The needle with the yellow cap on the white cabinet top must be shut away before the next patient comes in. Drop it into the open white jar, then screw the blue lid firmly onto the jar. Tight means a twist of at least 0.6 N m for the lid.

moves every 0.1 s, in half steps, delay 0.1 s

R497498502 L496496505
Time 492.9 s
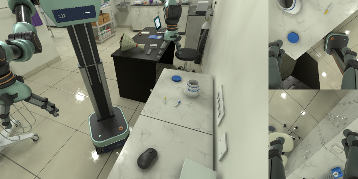C539 R405590327500600500593500537126t500425646i512574647m488574647e375549399 L547597457500600500407500463126t500575645i512426647m488426647e536516532

hold
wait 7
Lt500499500i500501500m500501500
L497502502498494504500t500491500i500509500m500509500
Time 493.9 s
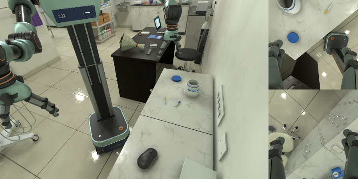C539 R405590327500600500593500537126t500425646i512574647m488574647e375549399 L547597457500600500407500463126t500575645i512426647m488426647e536516533

L495508499493484508500t500488500i500512500m500512500
L494518494487470514500t500489500i500511500m500511500
L497524490486460520500t500492500i500511500m500511500
L498528485484454523500t500493500i500511500m500511500
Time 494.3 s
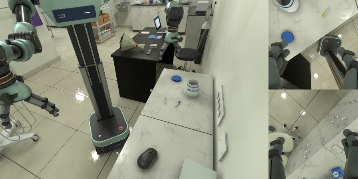C539 R405590327500600500593500537126t500425646i512574647m488574647e375549399 L547601455493600494414491450107t500563646i512439647m488439647e535517533

L496530481482450524500t500494500i500511500m500511500
L497530483481448527500t500494500i500511500m500511500
L494528482481450527500t500494499i500511496m500511496
L497528483483450526500t500493499i500511492m500511492
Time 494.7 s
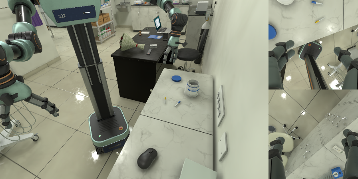C539 R405590327500600500593500537126t500425646i512574647m488574647e375549399 L546607450479595476441468425086t500555646i512452647m488452647e533525535

L500528484485450525500t500492499i500513486m500513486
L499528482483448526500t500491497i500512487m500512487
L497526483483450526500t500491494i500511492m500511492
L498526485483450526500t500491491i500510497m500510497
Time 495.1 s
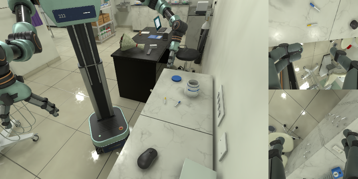C539 R405590327500600500593500537126t500425646i512574647m488574647e375549399 L547613446474588460474453416063t500547645i512467634m488467634e530532537

L499526487484448528500t500487487i500510499m500510499
L501526486484448528500t500489490i500506499m500506499
L501524486484450528500t500491494i500506500m500506500
L499524487484450528500t500494498i500504500m500504500
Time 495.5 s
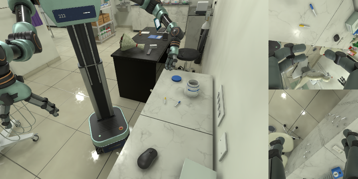C539 R405590327500600500593500537126t500425646i512574647m488574647e375549399 L547619442476575438521442421035t500531630i512478631m488478631e526539540

L500524488484452528500t500495500
L499522491484450528500t500495500
L502522492484450528500t500496499i500501499m500501499
L501522490484450528500t500493497i500505498m500505498
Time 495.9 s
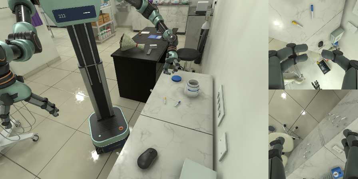C539 R405590327500600500593500537126t500425646i512574647m488574647e375549399 L548624439487563424558443443026t500524630i512482631m488482631e520547542

L501520490484450528500t500499500i500501500m500501500
L500520493484452528500t500495499i500504499m500504499
L501522495483450531500t500499502i500498501m500498501
L501520495482450529500
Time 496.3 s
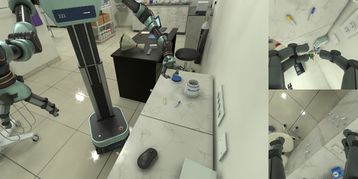C539 R405590327500600500593500537126t500425646i512574647m488574647e375548399 L549629436501554416582451470020t500521629i512484630m488484630e512556544

L503518494484450528500t500500501
L501518495485452530500
L500518496485456530500
L499512498491472519500
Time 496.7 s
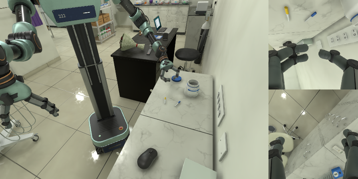C539 R405590327500600500593500537126t500425646i512574647m488574647e375548399 L551634435523546414596473511020t500519630i512482631m488482631e504564543

L498502501497488506500
hold
L498498504
hold
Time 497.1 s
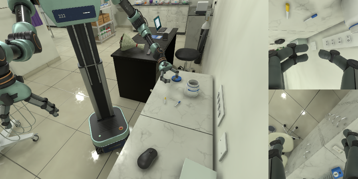C539 R405590327500600500593500537126t500425646i512574647m488574647e375548399 L551635434529545415595479521020t500519630i512482631m488482631e500567543

L498498501498498501500
L501506497493482511500
L503514494488462523500
L500520493488454530500
L499520494486452531500
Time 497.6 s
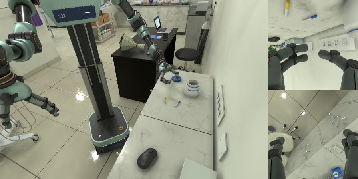C539 R405590327500600500593500537126t500425646i512574647m488574647e375548399 L552637433536544418593488534020t500519630i512482631m488482631e497570541

L500520496484452532500
L501518495486452531500
L501520495488450535500
L499520494488452535500
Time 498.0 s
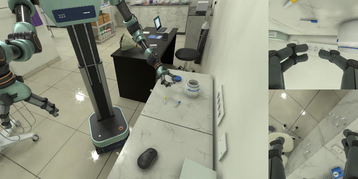C539 R404590327500600500593500537126t500425646i512574647m488574647e375548399 L553641432552547428576513564020t500519630i512482631m488482631e489576536

L497518490488452535500
L497516490490454534500
L497516490491454536500
L497516490492452537500
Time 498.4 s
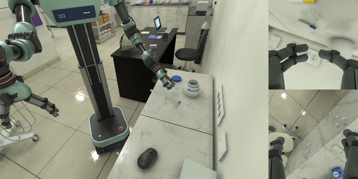C539 R404590327500600500593500537126t500425646i512574647m488574647e375548399 L553645430561556444544535583020t500519630i512482631m488482631e485580528

L494516490492454537500
L493514488492454537500
L491512489494454538500
L492510491494454538500
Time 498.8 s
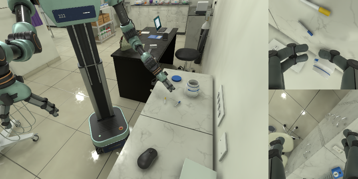C539 R404590327500600500593500537126t500425646i512574647m488574647e375549399 L552649428561568459509546588020t500519630i512482631m488482631e483583519

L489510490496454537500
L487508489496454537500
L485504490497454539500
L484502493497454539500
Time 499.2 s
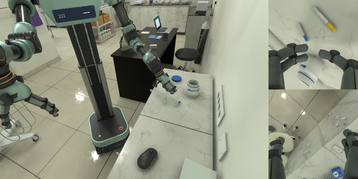C539 R404590327500600500593500537126t500425646i512574647m488574647e375549399 L550653426550584477462545581020t500519630i512482631m488482631e486583508

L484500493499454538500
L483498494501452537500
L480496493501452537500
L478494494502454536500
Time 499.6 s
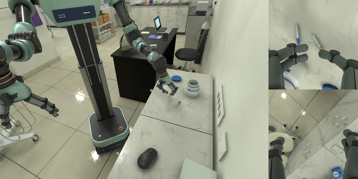C539 R404590327500600500593500537126t500425646i512574647m488574647e375549399 L546654424531595490427530561020t500519630i512482631m488482631e490581499

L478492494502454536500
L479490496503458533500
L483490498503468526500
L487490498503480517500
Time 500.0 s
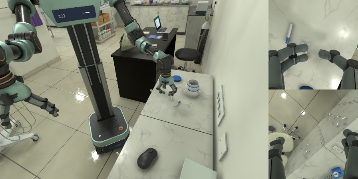C539 R404590327500600500593500537126t500425646i512574647m488574647e375549399 L541653423508600498406508534020t500519630i512482631m488482631e495577491

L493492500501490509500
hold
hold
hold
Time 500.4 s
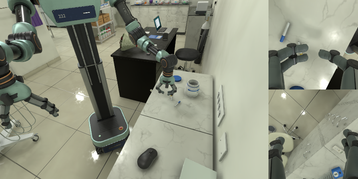C539 R405590327500600500593500537126t500425646i512574647m488574647e375549399 L540652423500600500403500525020t500519630i512482631m488482631e497575489

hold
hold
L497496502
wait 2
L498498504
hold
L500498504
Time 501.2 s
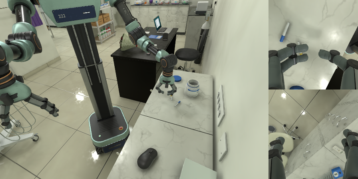C539 R404590327500600500593500537126t500425646i512574647m488574647e375549399 L540652423500600500403500525020t500519630i512482631m488482631e497576489

L510498508500496500500
L522498517500492500500
L541498527500488500500
L554500538500486500500
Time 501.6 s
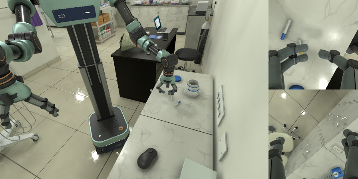C539 R404590327500600500593500537126t500425646i512574647m488574647e375549399 L542652424500600500402500522020t500519630i512482631m488482631e498575489

L547498533500486500500
L532496523500490500500
L516496512
L503498505499498498500
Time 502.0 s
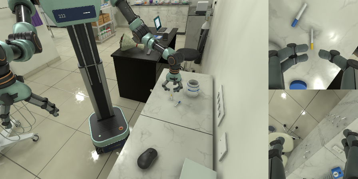C539 R405590327500600500593500537126t500425646i512574647m488574647e375549399 L552652430500600500401500513020t500519630i512482631m488482631e504572491

hold
L497496502
hold
L499498503
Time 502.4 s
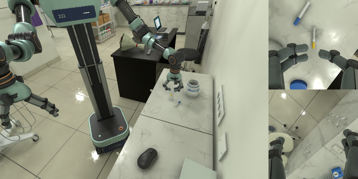C539 R404590327500600500593500537126t500425646i512574647m488574647e375549399 L552652431500600500401500512020t500519630i512482631m488482631e504572492

L497506499
L497514495
L496528489500498500500
L495538484
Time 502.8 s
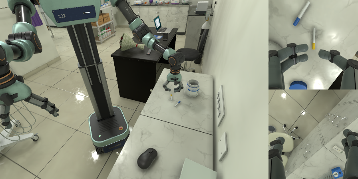C539 R405590327500600500593500537126t500425646i512574647m488574647e375549399 L552654430500600500401500512020t500519630i512482631m488482631e504572490

L494540485500498500500
L497534490
L495522496
L496510500
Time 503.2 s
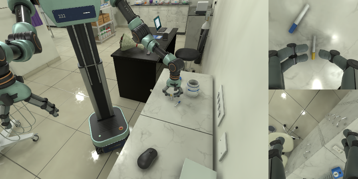C539 R405590327500600500593500537126t500425646i512574647m488574647e375549399 L552662427500600500401500511020t500519630i512482631m488482631e503569481

L498504504
hold
L497496502
hold
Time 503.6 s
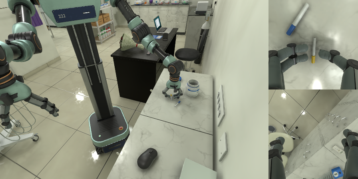C539 R405590327500600500593500537126t500425646i512574647m488574647e375549399 L552664427500600500401500511020t500519630i512482631m488482631e503568479

hold
hold
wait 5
L498502504
L497506506
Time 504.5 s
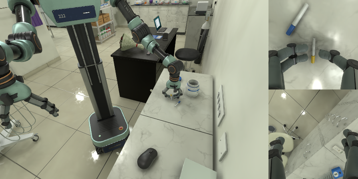C539 R404590327500600500593500537126t500425646i512574647m488574647e375549399 L552664427500600500401500511020t500519630i512482631m488482631e503569479

L496508505
L496508505
L496506505
L498506504
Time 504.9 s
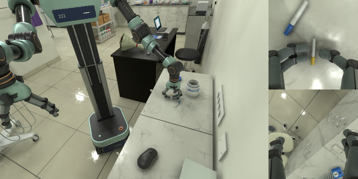C539 R405590327500600500593500537126t500425646i512574647m488574647e375549399 L552666428500600500401500511020t500519630i512482631m488482631e503568478

L497496502
hold
hold
hold
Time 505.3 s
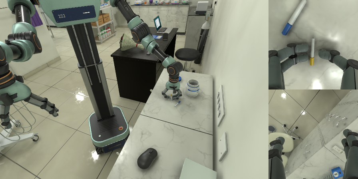C539 R404590327500600500593500537126t500425646i512574647m488574647e375549399 L551667428500600500401500511020t500519629i512482630m488482630e503568478

hold
hold
L498498504
Lt500495500i500504500m500504500
Lt500494500i500505500m500505500
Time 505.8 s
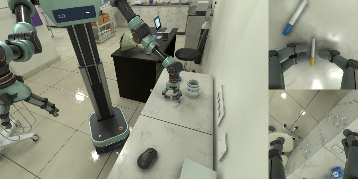C539 R404590327500600500593500537126t500425646i512574647m488574647e375549399 L551667428500600500401500511020t500519629i512482631m488482630e503568478

hold
Lt500497500i500505500m500505500
Lt500497500i500505500m500505500
L497498502i500505500m500505500
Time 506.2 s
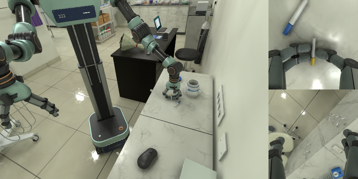C539 R404590327500600500593500537126t500425646i512574647m488574647e375549399 L552667428500600500401500511009t500513629i512487630m488487630e503568478

Lt500501500i500505500m500505500
Lt500500499i500500499m500500499
Lt500498498i500501499m500501499
Lm500500499
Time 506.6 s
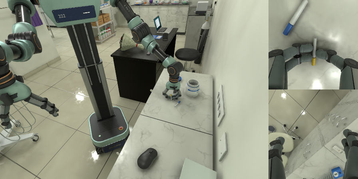C539 R404590327500600500593500537126t500425646i512574647m488574647e375549399 L552667428500600500401500511006t500514629i512491631m488491631e503567477

Lt500496499m500502500
Lt500497499i500502499
hold
Lm500502499
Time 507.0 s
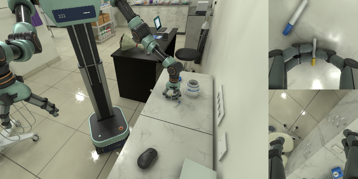C539 R404590327500600500593500537126t500425646i512574647m488574647e375549399 L552667428500600500401500511005t500512629i512491630m488491630e503567477

hold
hold
L497492502
L498484501500498500500
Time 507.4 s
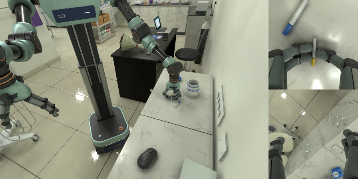C539 R404590327500600500593500537126t500425646i512574647m488574647e375549399 L552667428500600500401500511005t500512629i512491630m488491630e503567477

L507472500496494498500
L513462499490488494500
L524456493481478491500
L534456487471468489500
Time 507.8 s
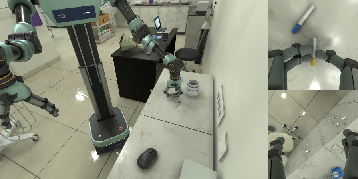C539 R405590327500600500593500537126t500425646i512574647m488574647e375549399 L554661427503600495400503505005t500512629i512491630m488491630e503570483

L540456481462462487500
L542454480459460485500
L540448481457460486500
L540440486454460485500
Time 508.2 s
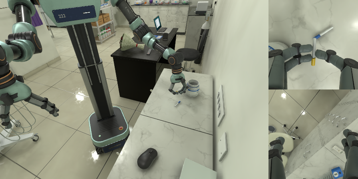C539 R405590327500600500593500537126t500425646i512574647m488574647e375549399 L563652422517595472403510476005t500512629i512491630m488491630e505573496

L544434493454464485500
L553432504454466485500
L562438519459468485500
L569446534463470484500
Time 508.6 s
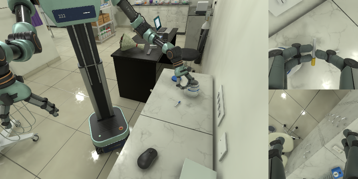C539 R404590327500600500593500537126t500425646i512574647m488574647e375549399 L574639421536579451414507449005t500512629i512491630m488491630e507572511

L567464551470472488500
L557480562475476489500
L540494557484482493500
L524498541490490494500
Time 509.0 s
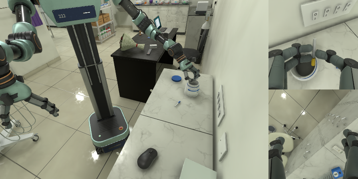C539 R405590327500600500593500537126t500425646i512574647m488574647e375549399 L588632431552565444426501433005t500512629i512491630m488491630e511567522

L510498522
hold
hold
hold
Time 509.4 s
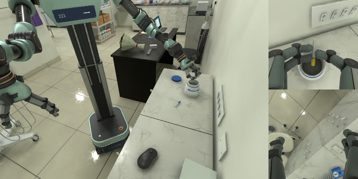C539 R405590327500600500593500537126t500425646i512574647m488574647e375549399 L590632435554562444428500431005t500512629i512491630m488491630e512566525

hold
hold
L494502506
L491508508
L490514511
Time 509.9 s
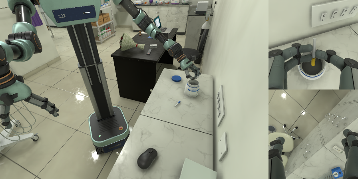C539 R405590327500600500593500537126t500425646i512574647m488574647e375549399 L590633435554562444428500431005t500512629i512491630m488491630e511566525

L492518510
L493516508
L495508503t500498499
L497504502t500499500i500501500m500501500
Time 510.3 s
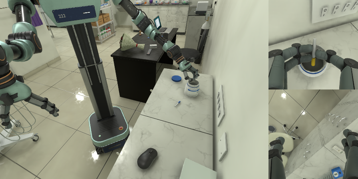C539 R405590327500600500593500537126t500425646i512574647m488574647e375549399 L589637437554562444428500431005t500512629i512491630m488491630e510567525

Lt500501500i500499500m500499500
Lt500502500i500498500m500498500
Lt500504500i500496500m500496500
Lt500505500i500495500m500495500
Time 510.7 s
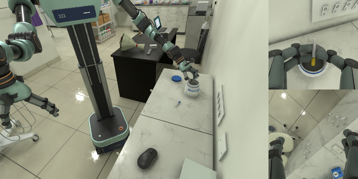C539 R405590327500600500593500537126t500425646i512574647m488574647e375549399 L589637437554562444428500431008t500514629i512489630m488489630e510567525

Li500494500m500494500
L497496502t500503500i500495500m500495500
hold
hold
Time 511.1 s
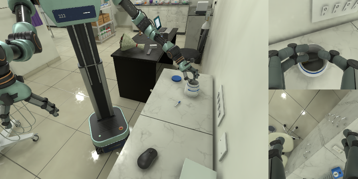C539 R405590327500600500593500537126t500425646i512574647m488574647e375549399 L589637437554562444428500431018t500518629i512483630m488483630e510567525

Lt500503500i500497500m500497500
L497492502t500505500i500495500m500495500
L498486501m500495500
L498480501
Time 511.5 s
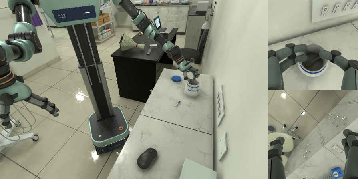C539 R405590327500600500593500537126t500425646i512574647m488574647e375549399 L589637437554562444428500431024t500521629i512480630m488480630e510567525

L496476500
L496476500
L497482502
L497490502
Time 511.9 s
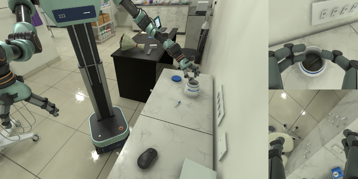C539 R405590327500600500593500537126t500425646i512574647m488574647e375549399 L589633437554562444428500431029t500524629i512477630m488477631e511565527

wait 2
Lt500501501
Lt500506507i500494506m500494506
Lt500520515i500478515m500479515
Lt500536516i500460516m500461516
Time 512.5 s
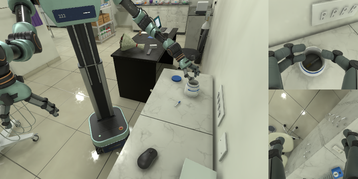C539 R405590327500600500593500537126t500425646i512574647m488574647e375549399 L589632437554562444428500431030t500524630i512477631m488477631e511565528

Lt500540509i500457509m500457509
Lt500528503
Lt500518499i500485499m500485499
Lm500495499
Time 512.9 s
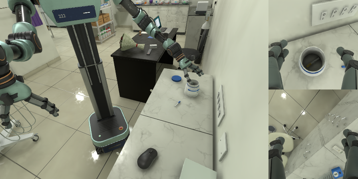C539 R405590327500600500593500537126t500425646i512574647m488574647e375549399 L589632437554562444428500431119t500567647i512431647m488431647e511565528

Lt500504499
L498496504498498501500t500496500i500504500m500504500
L502498511499494505500t500488500i500512500m500512500
L508500521502488511500m500512500
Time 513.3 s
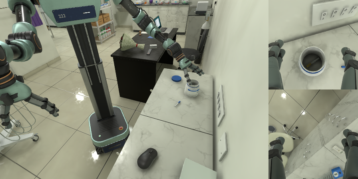C539 R405590327500600500593500537126t500425646i512574647m488574647e375549399 L589632437554562444429499430126t500572646i512429647m488429647e511565528

L513502539503478521500t500490499i500510499m500511499
L517504553504468530500t500493499i500503499m500504499
L518506563504460535500i500504500m500504500
L516504567505458536500t500504500
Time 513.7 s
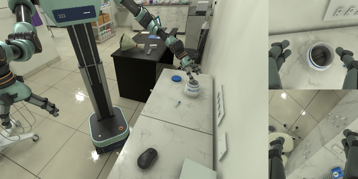C539 R405590327500600500593500537126t500425646i512574647m488574647e375549399 L592634444553571453440492421102t500560646i512440647m488441646e514562529

L514506571505456536500t500500501i500506501m500506501
L507510575507456535500t500501500i500501500m500501500
L496522576509456534500t500496500i500502500m500503500
L484534576510456533500i500499500m500498500
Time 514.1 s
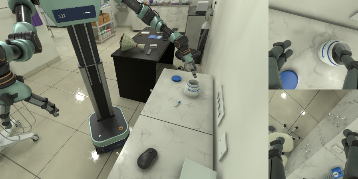C539 R405590327500600500593500537126t500425646i512574647m488574647e375549399 L595637461543586473475483405099t500560646i512444647m488445647e519556530

L469542567509456534500t500499500
L456544556509456534500
L447542545506458534500
L443542540506458534500
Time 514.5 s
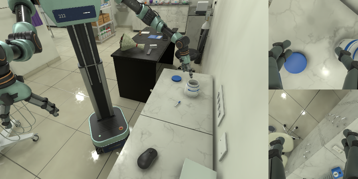C539 R405590327500600500593500537126t500425646i512574647m488574647e375549399 L588646474526596490510487401098t500558646i512443647m488443647e519556529

L440538540507458533500
L443534533506460531500
L455524526505470525500
L468514516505480516500
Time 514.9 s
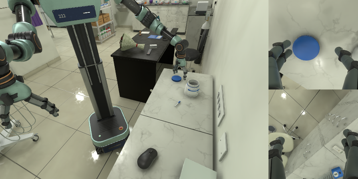C539 R405590327500600500593500537126t500425646i512574647m488574647e375549399 L576655482505600498540497408098t500558646i512443647m488443647e517559527

L482504508502490508500
hold
hold
hold
L499502503t500497500i500503500m500503500
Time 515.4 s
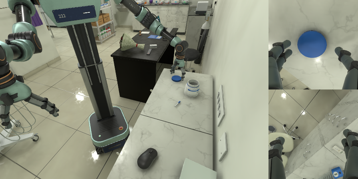C539 R405590327500600500593500537126t500425646i512574647m488574647e375549399 L574656483500600500546500411098t500558646i512443647m488443647e517560526

L499506505t500496500i500501500m500502500
L497514506t500489501i500507501m500507501
L497518506t500497500i500504500m500504500
L496520505t500499499
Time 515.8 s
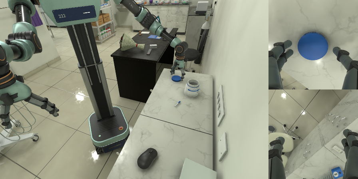C539 R405590327500600500593500537126t500425646i512574647m488574647e375549399 L574659484500600500546500411088t500552646i512446647m488447647e516561525

L497516502t500504499i500499499m500499499
L498510501t500494500i500505500m500505500
L497504499t500499500i500501500m500501500
Lt500490500i500508500m500508500
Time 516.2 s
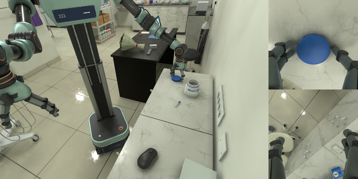C539 R405590327500600500593500537126t500425646i512574647m488574647e375549399 L574662484500600500546500411084t500551646i512450647m488450647e515563521

L497498502t500502500i500499500m500498500
hold
Lt500501500i500503500m500503500
Lt500496500m500504500
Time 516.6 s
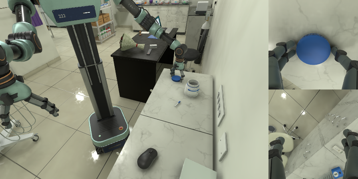C539 R405590327500600500593500537126t500425646i512574647m488574647e375549399 L574662484500600500546500411083t500550646i512451647m488451647e515563521

Li500504500
Lt500496500i500504500m500504500
Li500504500m500504500
Li500505500m500504500
Lt500503500i500505500m500499500
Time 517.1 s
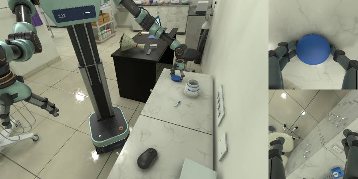C539 R405590327500600500593500537126t500425646i512574647m488574647e375549399 L574662485500600500546500411074t500546646i512455647m488455647e515563521

Li500505500
Li500505500
Li500505500
Li500505500
Lt500498500i500501500
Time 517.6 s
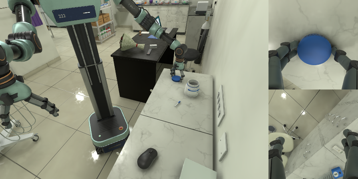C539 R405590327500600500593500537126t500425646i512574647m488574647e375549399 L574662484500600500546500411074t500549646i512461647m488455647e515563521

Lt500489499i500506499m500507499
Lt500480498i500513498m500514499
Lt500476497i500518497m500517498
Li500519496
Lt500476497i500522496m500518498
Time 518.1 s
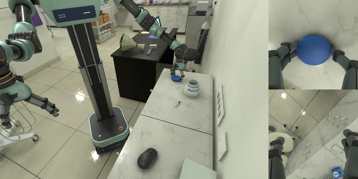C539 R405590327500600500593500537126t500425646i512574647m488574647e375549399 L574662484500600500546500411068t500545645i512461647m488458646e515563521

Lt500476496
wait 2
L498492501
L497484499
L499466491
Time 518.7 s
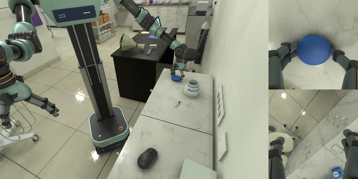C539 R405590327500600500593500537126t500425646i512574647m488574647e375549399 L574662484500600500546500411067t500545645i512462647m488459647e515563521

L503450477
L508434454503500501500
L510430434504502502500
L513426419
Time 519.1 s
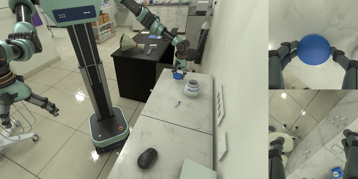C539 R405589327500600500593500537126t500425646i512574647m488574647e375549399 L575651477499600501546501411067t500545645i512462647m488459647e517561523

L510426418
L508424419
L505422421
L502418420
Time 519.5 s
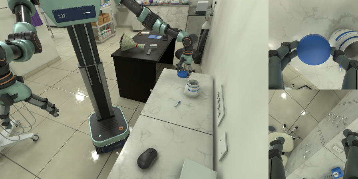C539 R405590327500600500593500537126t500425646i512574647m488574647e375549399 L578636460499600502545502411067t500545645i512462647m488459647e520559513

L500418421
L499420427497498499500
L496424430
L497442451
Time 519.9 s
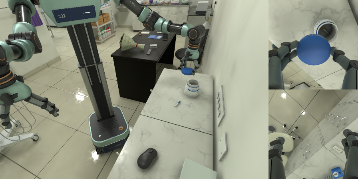C539 R405590327500600500593500537126t500425646i512574647m488574647e375549399 L578620444499600501546501411067t500545645i512462647m488459647e522557502

L495460468499500498500
L496480489
hold
hold
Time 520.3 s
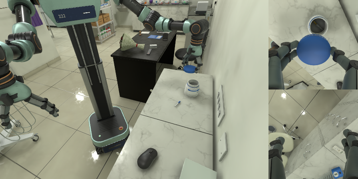C539 R405590327500600500593500537126t500425646i512574647m488574647e375549399 L578613438500600500546501411067t500545645i512462647m488459647e523556496

hold
hold
hold
L496498500
L496498500
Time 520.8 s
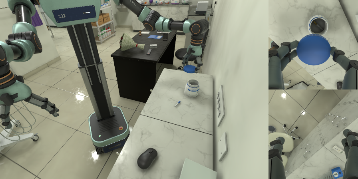C539 R405590327500600500593500537126t500425646i512574647m488574647e375549399 L578613438500600500546500411067t500545645i512462647m488459647e523556496

hold
hold
R497502502 L497500502
R497514502e501512497 L497512502e499516494
R497532502e501530497 L496530500e499534494
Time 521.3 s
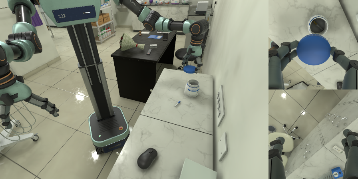C539 R405590327500600500593500537126t500425646i512574647m488574647e375549399 L578614438500600500546500411067t500545645i512462647m488459647e522556495

R497546502e501542497 L496544500e499546494
R498554501e501542497 L498552501e498548492
R497552502e502542499 L498550501e498546492
R497546502e501540497 L497544502e499544494
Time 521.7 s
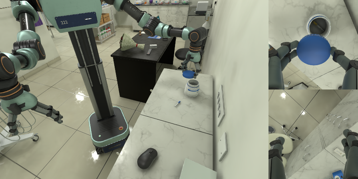C539 R405601327500600500593500537126t500425646i512574647m488574647e375557399 L578624438500600500546500411067t500545645i512462647m488459647e522564495

R495540503e501540497 L495540503e500544496
R495534503e502538496 L495534503e501542497
R497520502e502528496 L497520502e502532496
R498506501
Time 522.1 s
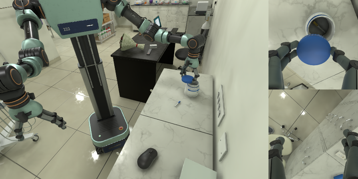C539 R404609327500600500593500537126t500425646i512574647m488574647e375567399 L578633438500600500546500411067t500545645i512462647m488459647e522574495

hold
hold
hold
hold
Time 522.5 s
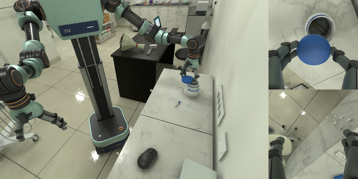C539 R405609327500600500593500537126t500425646i512574647m488574647e375568399 L578633438500600500546500411067t500545645i512462647m488459647e522576495

L505500501
L517500502
L533502504
L542504505
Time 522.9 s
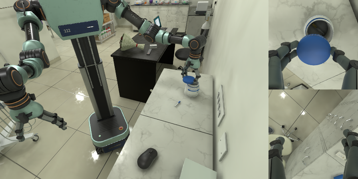C539 R405609327500600500593500537126t500425646i512574647m488574647e375568399 L581634438500600500546500411067t500545645i512462647m488459647e523575494

L538508506
L526512505
L512514505
L504512502
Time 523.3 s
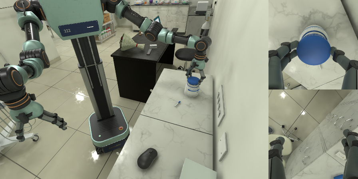C539 R405609327500600500593500537126t500425646i512574647m488574647e375568399 L588636438499600500546501411067t500545645i512462647m488459647e525570486

L497514502
L497512502
L495510503
L497504502
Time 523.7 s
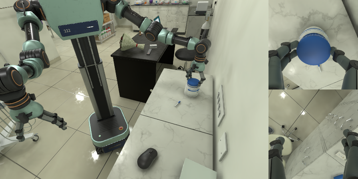C539 R405609327500600500593500537126t500425646i512574647m488574647e375568399 L589640438500600500546501411067t500545645i512462647m488459647e524569484

hold
hold
hold
hold
L497502502499518498500t500473495i500524495m500520497
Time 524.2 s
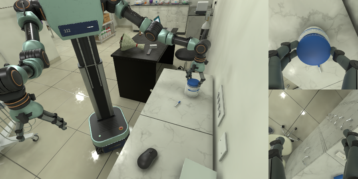C539 R405609327500600500593500537126t500425646i512574647m488574647e375568399 L589640438500600500546501411067t500545645i512462647m488459647e524569484

L497506502499548498500t500472495m500521497
L497510502500572500500i500525495
L497512502500582500500
L497512502500584500500
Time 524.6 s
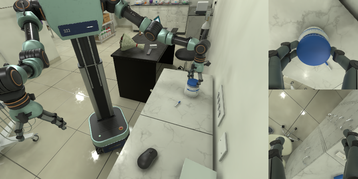C539 R404609327500600500593500537126t500425646i512574647m488574647e375568399 L589640438500600500512500401067t500545645i512462646m488459646e524568483

L496514505500584500500
L496514505501584502500
L496514505501584502500
L497516506500582500500
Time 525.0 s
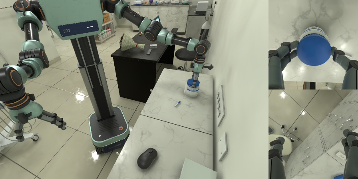C539 R404609327500600500593500537126t500425646i512574647m488574647e375568399 L589641438500600500454500411067t500545645i512462646m488459646e524568483

L495516507500582500500
L496516509501584502500
L498516508501584502500
L498516508501584502500
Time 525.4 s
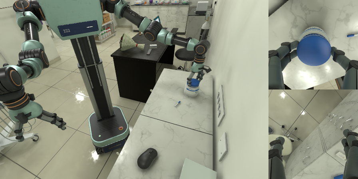C539 R404609327500600500593500537126t500425646i512574647m488574647e375568399 L588641438501600500412500452067t500545645i512462646m488459646e524568483

L498516508501582502500
L498516508501584502500
L500516507501582502500
L500516507501582502500
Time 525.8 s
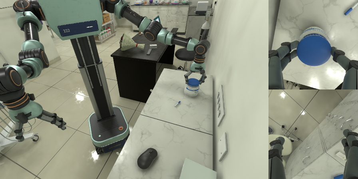C539 R404609327500600500593500537126t500425646i512574647m488574647e375568399 L588641438500600500400500509067t500545645i512463646m488460646e524568483

L497514506501582502500
L497514506500584500500
L499516505500584500500
L499516505501584502500
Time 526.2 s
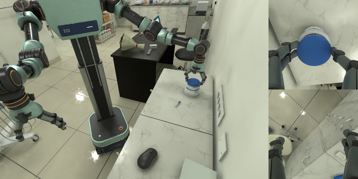C539 R404609327500600500593500537126t500425646i512574647m488574647e375568399 L588641438501600499422501562067t500545645i512463646m488460646e524568483

L499514505501586502500
L498514504500582500500
L498516504502582499500
L498516504503584501500
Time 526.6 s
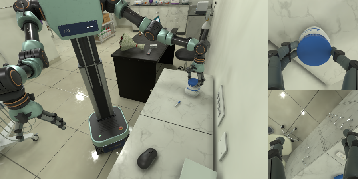C539 R404609327500600500593500537126t500425646i512574647m488574647e375568399 L589641438501600499470501595067t500545645i512463646m488460646e524568483

L498516504501584502500t500470495i500522496
L498516504501586502500
L495516503501584502500
L495516503501582502500
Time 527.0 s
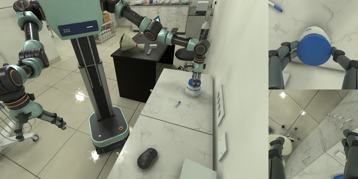C539 R404609327500600500593500537126t500425646i512574647m488574647e375568399 L589641438501600500528500596067t500545645i512463646m488460646e524568483

L495514503501584502500
L495516503501582502500
L494516501503570501500
L494516501502540499500
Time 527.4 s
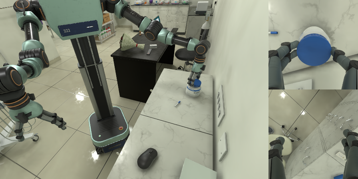C539 R404609327500600500593500537126t500425646i512574647m488574647e375568399 L589641438500600499572500569067t500545645i512463646m488460646e524568482

hold
L494514506501504502500
hold
L493516504
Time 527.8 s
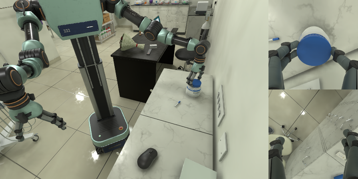C539 R404609327500600500593500537126t500425646i512574647m488574647e375568399 L589641438501600499583500556067t500545645i512463646m488460646e524568483

hold
R502500503502502499500t500505500i500495500m500495500 L493512504
R508502507502506496500 L493508504
R518504511506514490500 L493498504
R528508516509524483500t500504500i500496500m500496500 L491480501
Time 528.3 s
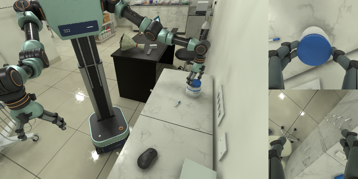C539 R405610328502600501594498535122t500430646i512569647m488569647e375568399 L589641438500600500583500555067t500545645i512463646m488460646e524568483

R533510520515530478500 L482466489501498502500
R535510524516532477500t500501500i500499500m500499500 L468456470500498504500
R536510525518536476500t500509502i500493501m500493501 L449462449501496506500
R536512523521536476500t500501500i500499500m500499500 L435472429500496507500
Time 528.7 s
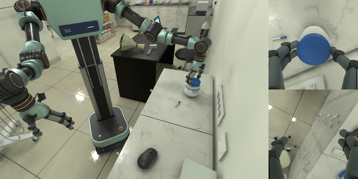C539 R413612331516598508597483516116t500433646i512566647m488566647e374569399 L586636435498600500583501556067t500545645i512462647m488459646e524570484

R538512522523536475500t500509502i500492502m500492502 L424480417501496509500
R540508521521534476500t500497498i500502499m500502499 L424482417502496511500
R541508522522534478500t500497499 L419484417502496511500
R540506521524534477500 L420482422502494508500
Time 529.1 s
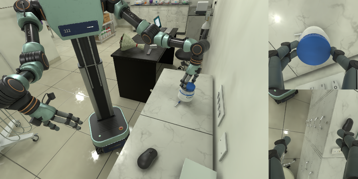C539 R423614336537591517592465483107t500437647i512562648m488562648e373571400 L570632417491600501581507559067t500545645i512462647m488459646e519570474

R538508522524534477500 L419480425501494506500
R538506522524534477500 L414478425500496507500
R537506520525532479500 L414480428500496507500
R537506520526532478500 L413478426500496504500
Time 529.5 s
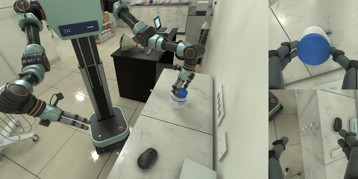C539 R433616340556581520578457455113t500434646i512565647m488565647e372575402 L553629400486599502578510562067t500545645i512462647m488459646e512569463

R536506518527532479500 L415476429500496504500
R539504519529532478500 L413474430500496504500
R538502517529532478500 L411474434499496503500
R536504518529532478500 L406474434498496504500
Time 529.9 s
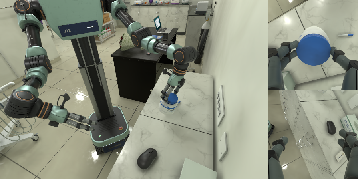C539 R442617343572567521559459430114t500434646i512565647m488565647e371579405 L535625385483598502576512564067t500545645i512462647m488459646e503567453

R533502518527530479500 L408474438498496504500
R536502518530530480500 L408472438497496502500
R538500517530528480500 L407470441498496501500
R538502517532528479500 L406470442497496502500
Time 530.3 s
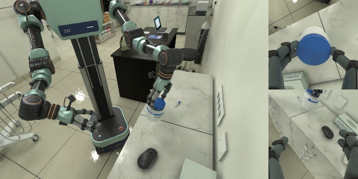C539 R450617346584552516536469412114t500434646i512565647m488565647e370584410 L516620371481598500574514566067t500545645i512462647m488459646e494564445

R535502517532528479500 L405468444496496500500
R534502515530528480500 L403468448496494500500
R539502515525524483500 L405468452495494499500
R545506513520516486500 L407468455493496500500
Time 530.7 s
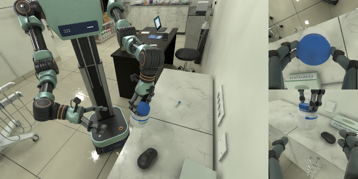C539 R457618348592538509516484403114t500434646i512565647m488565647e372588416 L499615360481598497571516568067t500545645i512462647m488459646e483559438

R545510510514510492500 L418470462493496500500
R538508506 L441478474
R526506505 L461484485
R512500505 L485490497498500501500
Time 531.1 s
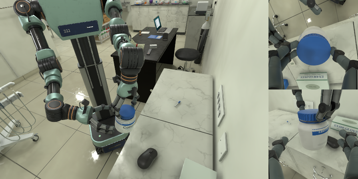C539 R467620349595531505507494400114t500434646i512565647m488565647e376587417 L481609351482598493570518570067t500545645i512462647m488459646e475555433

hold
hold
hold
hold
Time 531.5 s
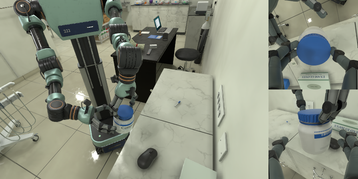C539 R468620350595531505507494400114t500434646i512565647m488565647e377587417 L480609350481598493569519569067t500545645i512462647m488459646e474554433

R499498503
R498496504 L500496507
L501496509
hold
R498496504
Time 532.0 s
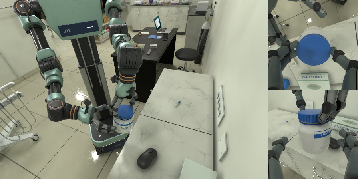C539 R468620350595531505507494400114t500434646i512565647m488565647e377587417 L480609350481598493570519569067t500545645i512462647m488459646e474555433

hold
Rt500501500i500499500m500499500 L499496505
R504498502t500504501i500497501m500497501
R511500503t500512502i500491502m500491502
R523504503t500504501i500497501m500497501
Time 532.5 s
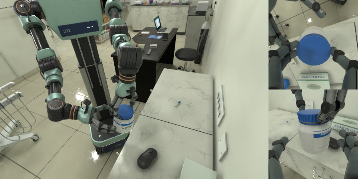C539 R468620350595531505507494400112t500435646i512564647m488564647e377587417 L480609351481598493570519569067t500545645i512462647m488459646e474556434

R533508504t500510501i500492501m500492501 L499496505
R535508505t500498498i500499498m500499498
R534506506t500499498
R522504506t500499498i500500499m500500499
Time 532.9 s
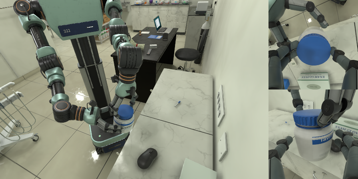C539 R473622349595531505507494400097t500444647i512557648m488557648e381582414 L481609351481598493570519569067t500545645i512462647m488459646e474556434

R512500505t500504500i500496500m500496500
R505500504t500514501i500489501m500489501
Rt500500499i500499500m500499500
Rt500496500i500503500m500503500
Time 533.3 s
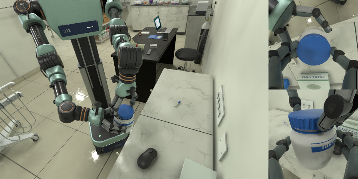C539 R478623349595531505507494400089t500446646i512553647m488553647e384579412 L481609351481598493570519569067t500545645i512462647m488459646e474556434

Rt500494499i500502499m500502499
Rt500508501i500491500m500491500
Rt500521500i500482500m500482500
Rt500506500i500495500m500495500
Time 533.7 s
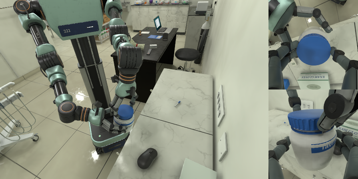C539 R478623349595531505507494400090t500445646i512552647m488552647e384578412 L480609351481598493570519569067t500545645i512462647m488459646e474556434

Rt500504500i500496500m500497500
Rt500515499i500488500m500489500
Rt500526498i500480499m500480499
Rt500527497i500479499m500479499
Rt500528497i500477498m500477498
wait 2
Rm500478498
hold
R497494506
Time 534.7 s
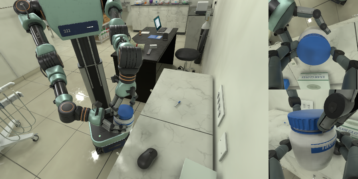C539 R478623349595531505507494400082t500449646i512548647m488548647e384578412 L480609351481598493570519569067t500544645i512462647m488459646e474556434

hold
R498494508
hold
hold
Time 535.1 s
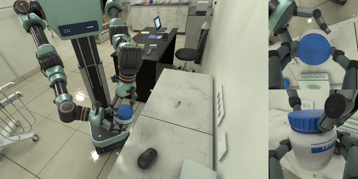C539 R478623350595531505507494400082t500450646i512548647m488548647e384579412 L480609351481598493570519569067t500545645i512462647m488459646e474556434

L498496504499500498500
L498496504496510498500
L498496504496522498500
L499496503495530499500
L499496503494532497500
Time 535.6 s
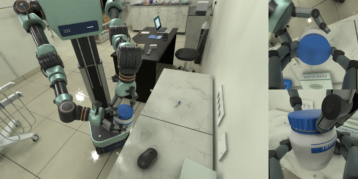C539 R478623350595531505507494400082t500450646i512548647m488548647e384579413 L480609351481598493574519564067t500545645i512462647m488459646e473556434

L500498504494530497500
L498496504494530497500
L498496504494530497500
L498496504494532497500
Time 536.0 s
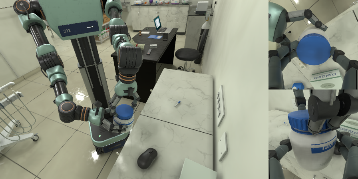C539 R478623350595531505507495400081t500450646i512548647m488548647e384579413 L481609351481598493587520546067t500545645i512462647m488459646e474556433

L498496504492532498500
L499496503492530498500
L498496504494530497500
L498496504494532497500
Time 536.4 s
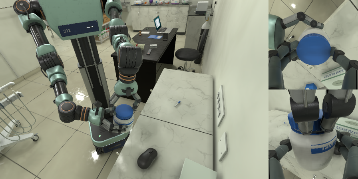C539 R478623350595531505506495400081t500450646i512548647m488548647e384579413 L481609351481598493594520528067t500545645i512462647m488459646e473556434

L498496504494532497500
L497496502494530497500t500471495i500524495
L497496502495526499500
L499496503495520499500
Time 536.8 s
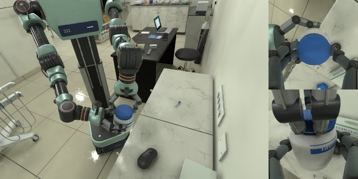C539 R478623350595531504506494400081t500450646i512548647m488548647e384580413 L481609351482598493598519508067t500544645i512462647m488459646e473556434

L499496503497516499500
L499496505497514499500
L498494504496514498500
L499496505496514498500
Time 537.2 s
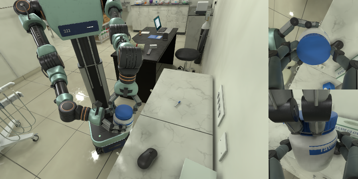C539 R478623349595531503505494400081t500450646i512548647m488548647e384580414 L481609351481598493598519496067t500544645i512462647m488459646e474555433

L498496504496516498500
L498496504496516498500
R498496504500500500500 L499496505500498500500
hold
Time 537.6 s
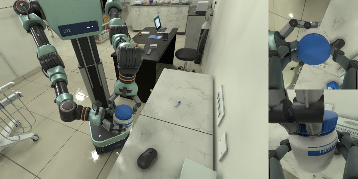C539 R478623349595531502505494400081t500450646i512548647m488547646e384580414 L480609351482598493598518489067t500544645i512462647m488459646e473556434

L500496507500498500500
hold
hold
Rt500519499i500486500m500486500
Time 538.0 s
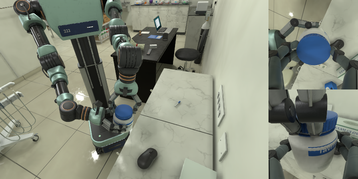C539 R479623349595530502504494400081t500450646i512548647m488547647e384581414 L481609351481598493598518493067t500544645i512462647m488459647e473556434

Rt500504500i500497500m500497500
Rt500499500i500501500m500501500
Rt500498500i500502500m500502500
Rt500497500i500503500m500503500
Rt500496500i500505500m500506500
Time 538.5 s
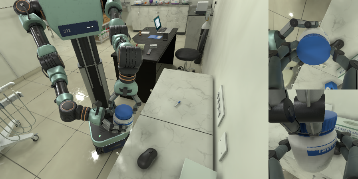C539 R478623349595531502504494400086t500447646i512550647m488549647e384580414 L481609351481598493598518493067t500544645i512462647m488459647e473556434

Rt500495500i500506500m500507500
Rt500497500m500505500 L498496504
hold
hold
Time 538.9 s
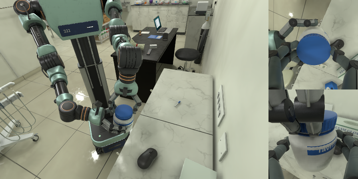C539 R478623349595531503505494400096t500443646i512555647m488556647e384580414 L481609351482598493598518493067t500544645i512462647m488459647e473556434

R496494505t500496500i500504500m500504500
R489492504t500490500i500510500m500510500
R477490504 L502496508
R460484503 L514500513501498502500
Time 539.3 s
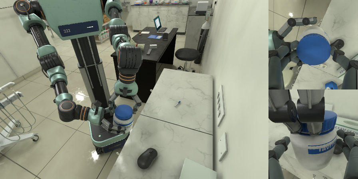C539 R477623349595531503505494400108t500436646i512562647m488562647e383581414 L481609351482598493598518492067t500544645i512462647m488459647e473556434

R445480502 L533506520503494501500
R438478501 L559512533505490501500
R445478502 L576518543507488500500
R458482504 L589522553507486500500
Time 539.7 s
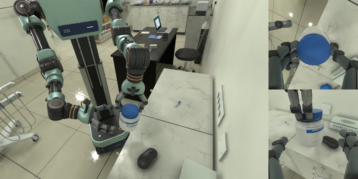C539 R466619349595531502504494400115t500433646i512565647m488565647e377588419 L489611355481598495598519498067t500544645i512462647m488459647e477558435

R477488504 L591522556507486500500
R488494503 L594522558507486500500
L591520560507486500500
L589518561506486499500
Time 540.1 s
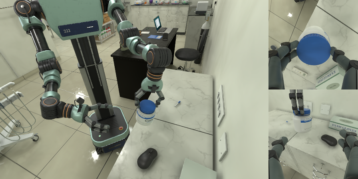C539 R462618349595531502505494400116t500433646i512565647m488565647e373591420 L509617366481598498598519509067t500544645i512462647m488459647e487562440

L587518562506484499500
L587518565505484497500
L586518568505484497500
L582516568503486498500
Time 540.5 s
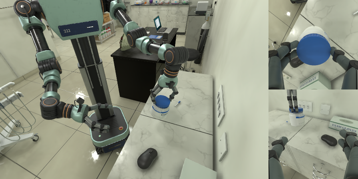C539 R462618349595531503505494400116t500433646i512565647m488565647e373591420 L528622378482598500596517520067t500544645i512462647m488459647e497565447

R498498504 L584512569502486496500
L581514571502486496500
L579512572501484495500
L577512573503484494500
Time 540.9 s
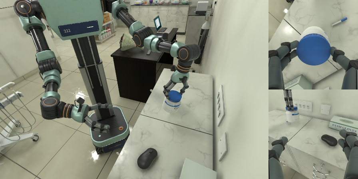C539 R462618349595531503505494400116t500433646i512565647m488565647e373591420 L545625392484599501594515530067t500544645i512462647m488459647e506567456

L578508575503484494500
L575508577501486495500
L574508579500486493500
L575508581500484493500
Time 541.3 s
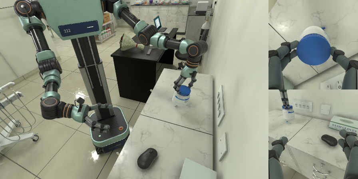C539 R462618349595531503505494400116t500433646i512565647m488565647e373591420 L562628407488599500591511541067t500544645i512462647m488459647e514568465

L572506580501484490500
L568504581501486490500
L565504580501486490500
L563504579499486491500
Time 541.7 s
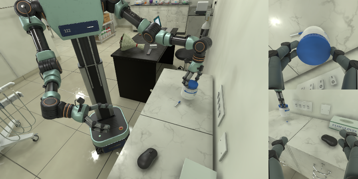C539 R462618349595531503505494400116t500433646i512565647m488565647e373591420 L576630422494600500587505550067t500544645i512462647m488459647e521569475

L553508571499488491500
L541514555500490493500
L524520533500494496500
L506518515
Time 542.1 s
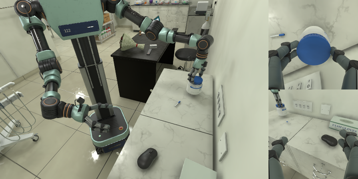C539 R462618350595531503505494400116t500433646i512565647m488565647e373591420 L590634436499600500582501558067t500544645i512462647m488459647e525567483

L499512505
L494504501
hold
hold
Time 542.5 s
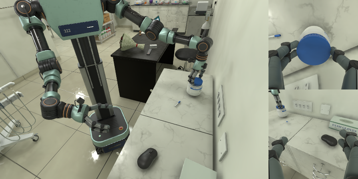C539 R462618349595531503505494400116t500433646i512565647m488565647e373591420 L590637437500600500582500558067t500544645i512462647m488459647e525567483

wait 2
L496494500
R496498498 L495494499
L493492500
hold
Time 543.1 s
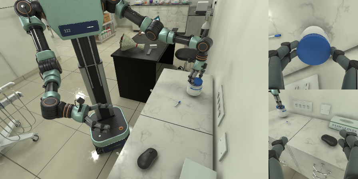C539 R462618349595531503505494400116t500433646i512565647m488565647e373590420 L590637437500600500582500558067t500544645i512462647m488459647e525567483

hold
L497496502
hold
L495500503
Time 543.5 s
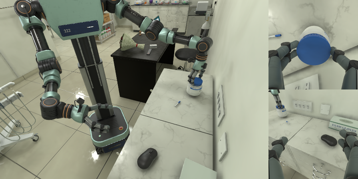C539 R462618349595531503505494400116t500433646i512565647m488565647e373590420 L590637437500600500582500558067t500544645i512462647m488459647e525567483

L492502507
R497498502 L492504510
L493504508
L494504506
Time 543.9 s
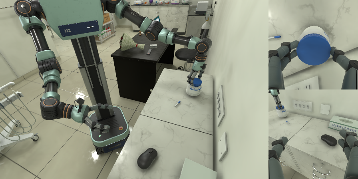C539 R462618349595531503505494400116t500433646i512565647m488565647e373590420 L589638438500600500582500558067t500544645i512462647m488459647e525568484

L495506503
L494506501
L496506500
L495506503
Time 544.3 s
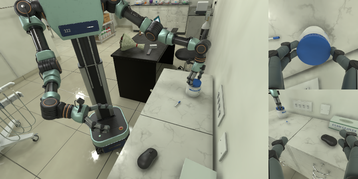C539 R462618349595531503505494400116t500433646i512565647m488565647e373590420 L589641438500600500582500558067t500544645i512462647m488459647e524568484

L495494503
L497494502
hold
hold
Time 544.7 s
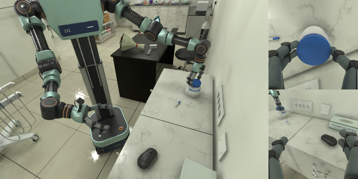C539 R462618349595531503505494400116t500433646i512565647m488565647e373590420 L589641438500600500582500558067t500544645i512462647m488459647e524569484

hold
hold
L495496503t500474496i500522496m500519497
Lt500488499i500510499m500509499
Lt500501500i500499500m500499500
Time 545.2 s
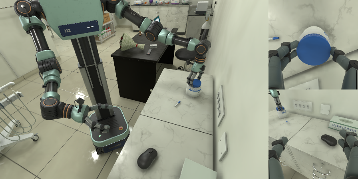C539 R462618349595531503505494400116t500433646i512565647m488565647e373590420 L589641438500600500582500558067t500545645i512462647m488459647e524568483

Lt500502500i500498500m500498500
Lt500502500i500497500m500497500
Lt500503500i500496500m500496500
Lt500507500i500489500m500492500
Lt500508500
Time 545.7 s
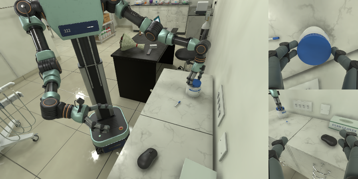C539 R462618349595531503505494400116t500433646i512565647m488565647e373590420 L589641438500600500582500558076t500549645i512458647m488455647e524569484

Lt500503500
Lt500499500
Lt500498500
L497490502t500506500i500493500m500493500
L497480502500498500500
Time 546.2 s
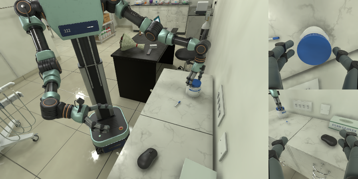C539 R462618349595531503505494400116t500433646i512565647m488565647e373590420 L589641438500600500582500558087t500553645i512449647m488449647e524569484

L493464504
L490448506502498499500t500499500i500499500m500499500
L483436510502498499500t500502500i500497500m500497500
L474430515
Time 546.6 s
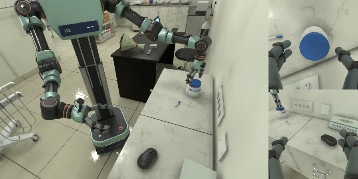C539 R462618349595531503505494400116t500433646i512565647m488565647e373590420 L589636438500600500581500558099t500559646i512443647m488443647e525569487

L471442514t500503500
L475456512
L483476507
hold
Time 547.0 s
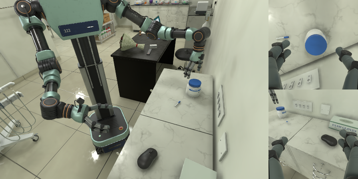C539 R462618349595531503505494400116t500433646i512565647m488565647e373590420 L584624440501600500581499559103t500560646i512441647m488441647e526571496

L498496501
L498496501
hold
hold
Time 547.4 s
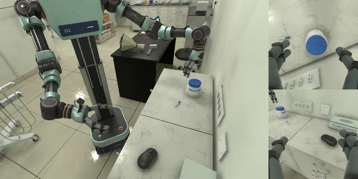C539 R462618349595531503505494400116t500433646i512565647m488565647e373590420 L583622441500600500581500559103t500561646i512441647m488440647e526570497

hold
hold
hold
hold
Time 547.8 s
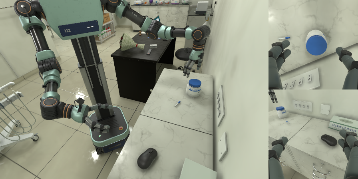C539 R462618349595531503505494400116t500433646i512565647m488565647e373590420 L583622441500600500581500559103t500561646i512441647m488440647e526570497

hold
hold
hold
hold
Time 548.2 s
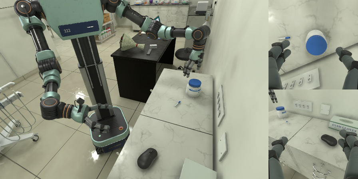C539 R462618349595531503505494400116t500433646i512565647m488565647e373590420 L583622441500600500581500559103t500561646i512441647m488440647e526570497

done
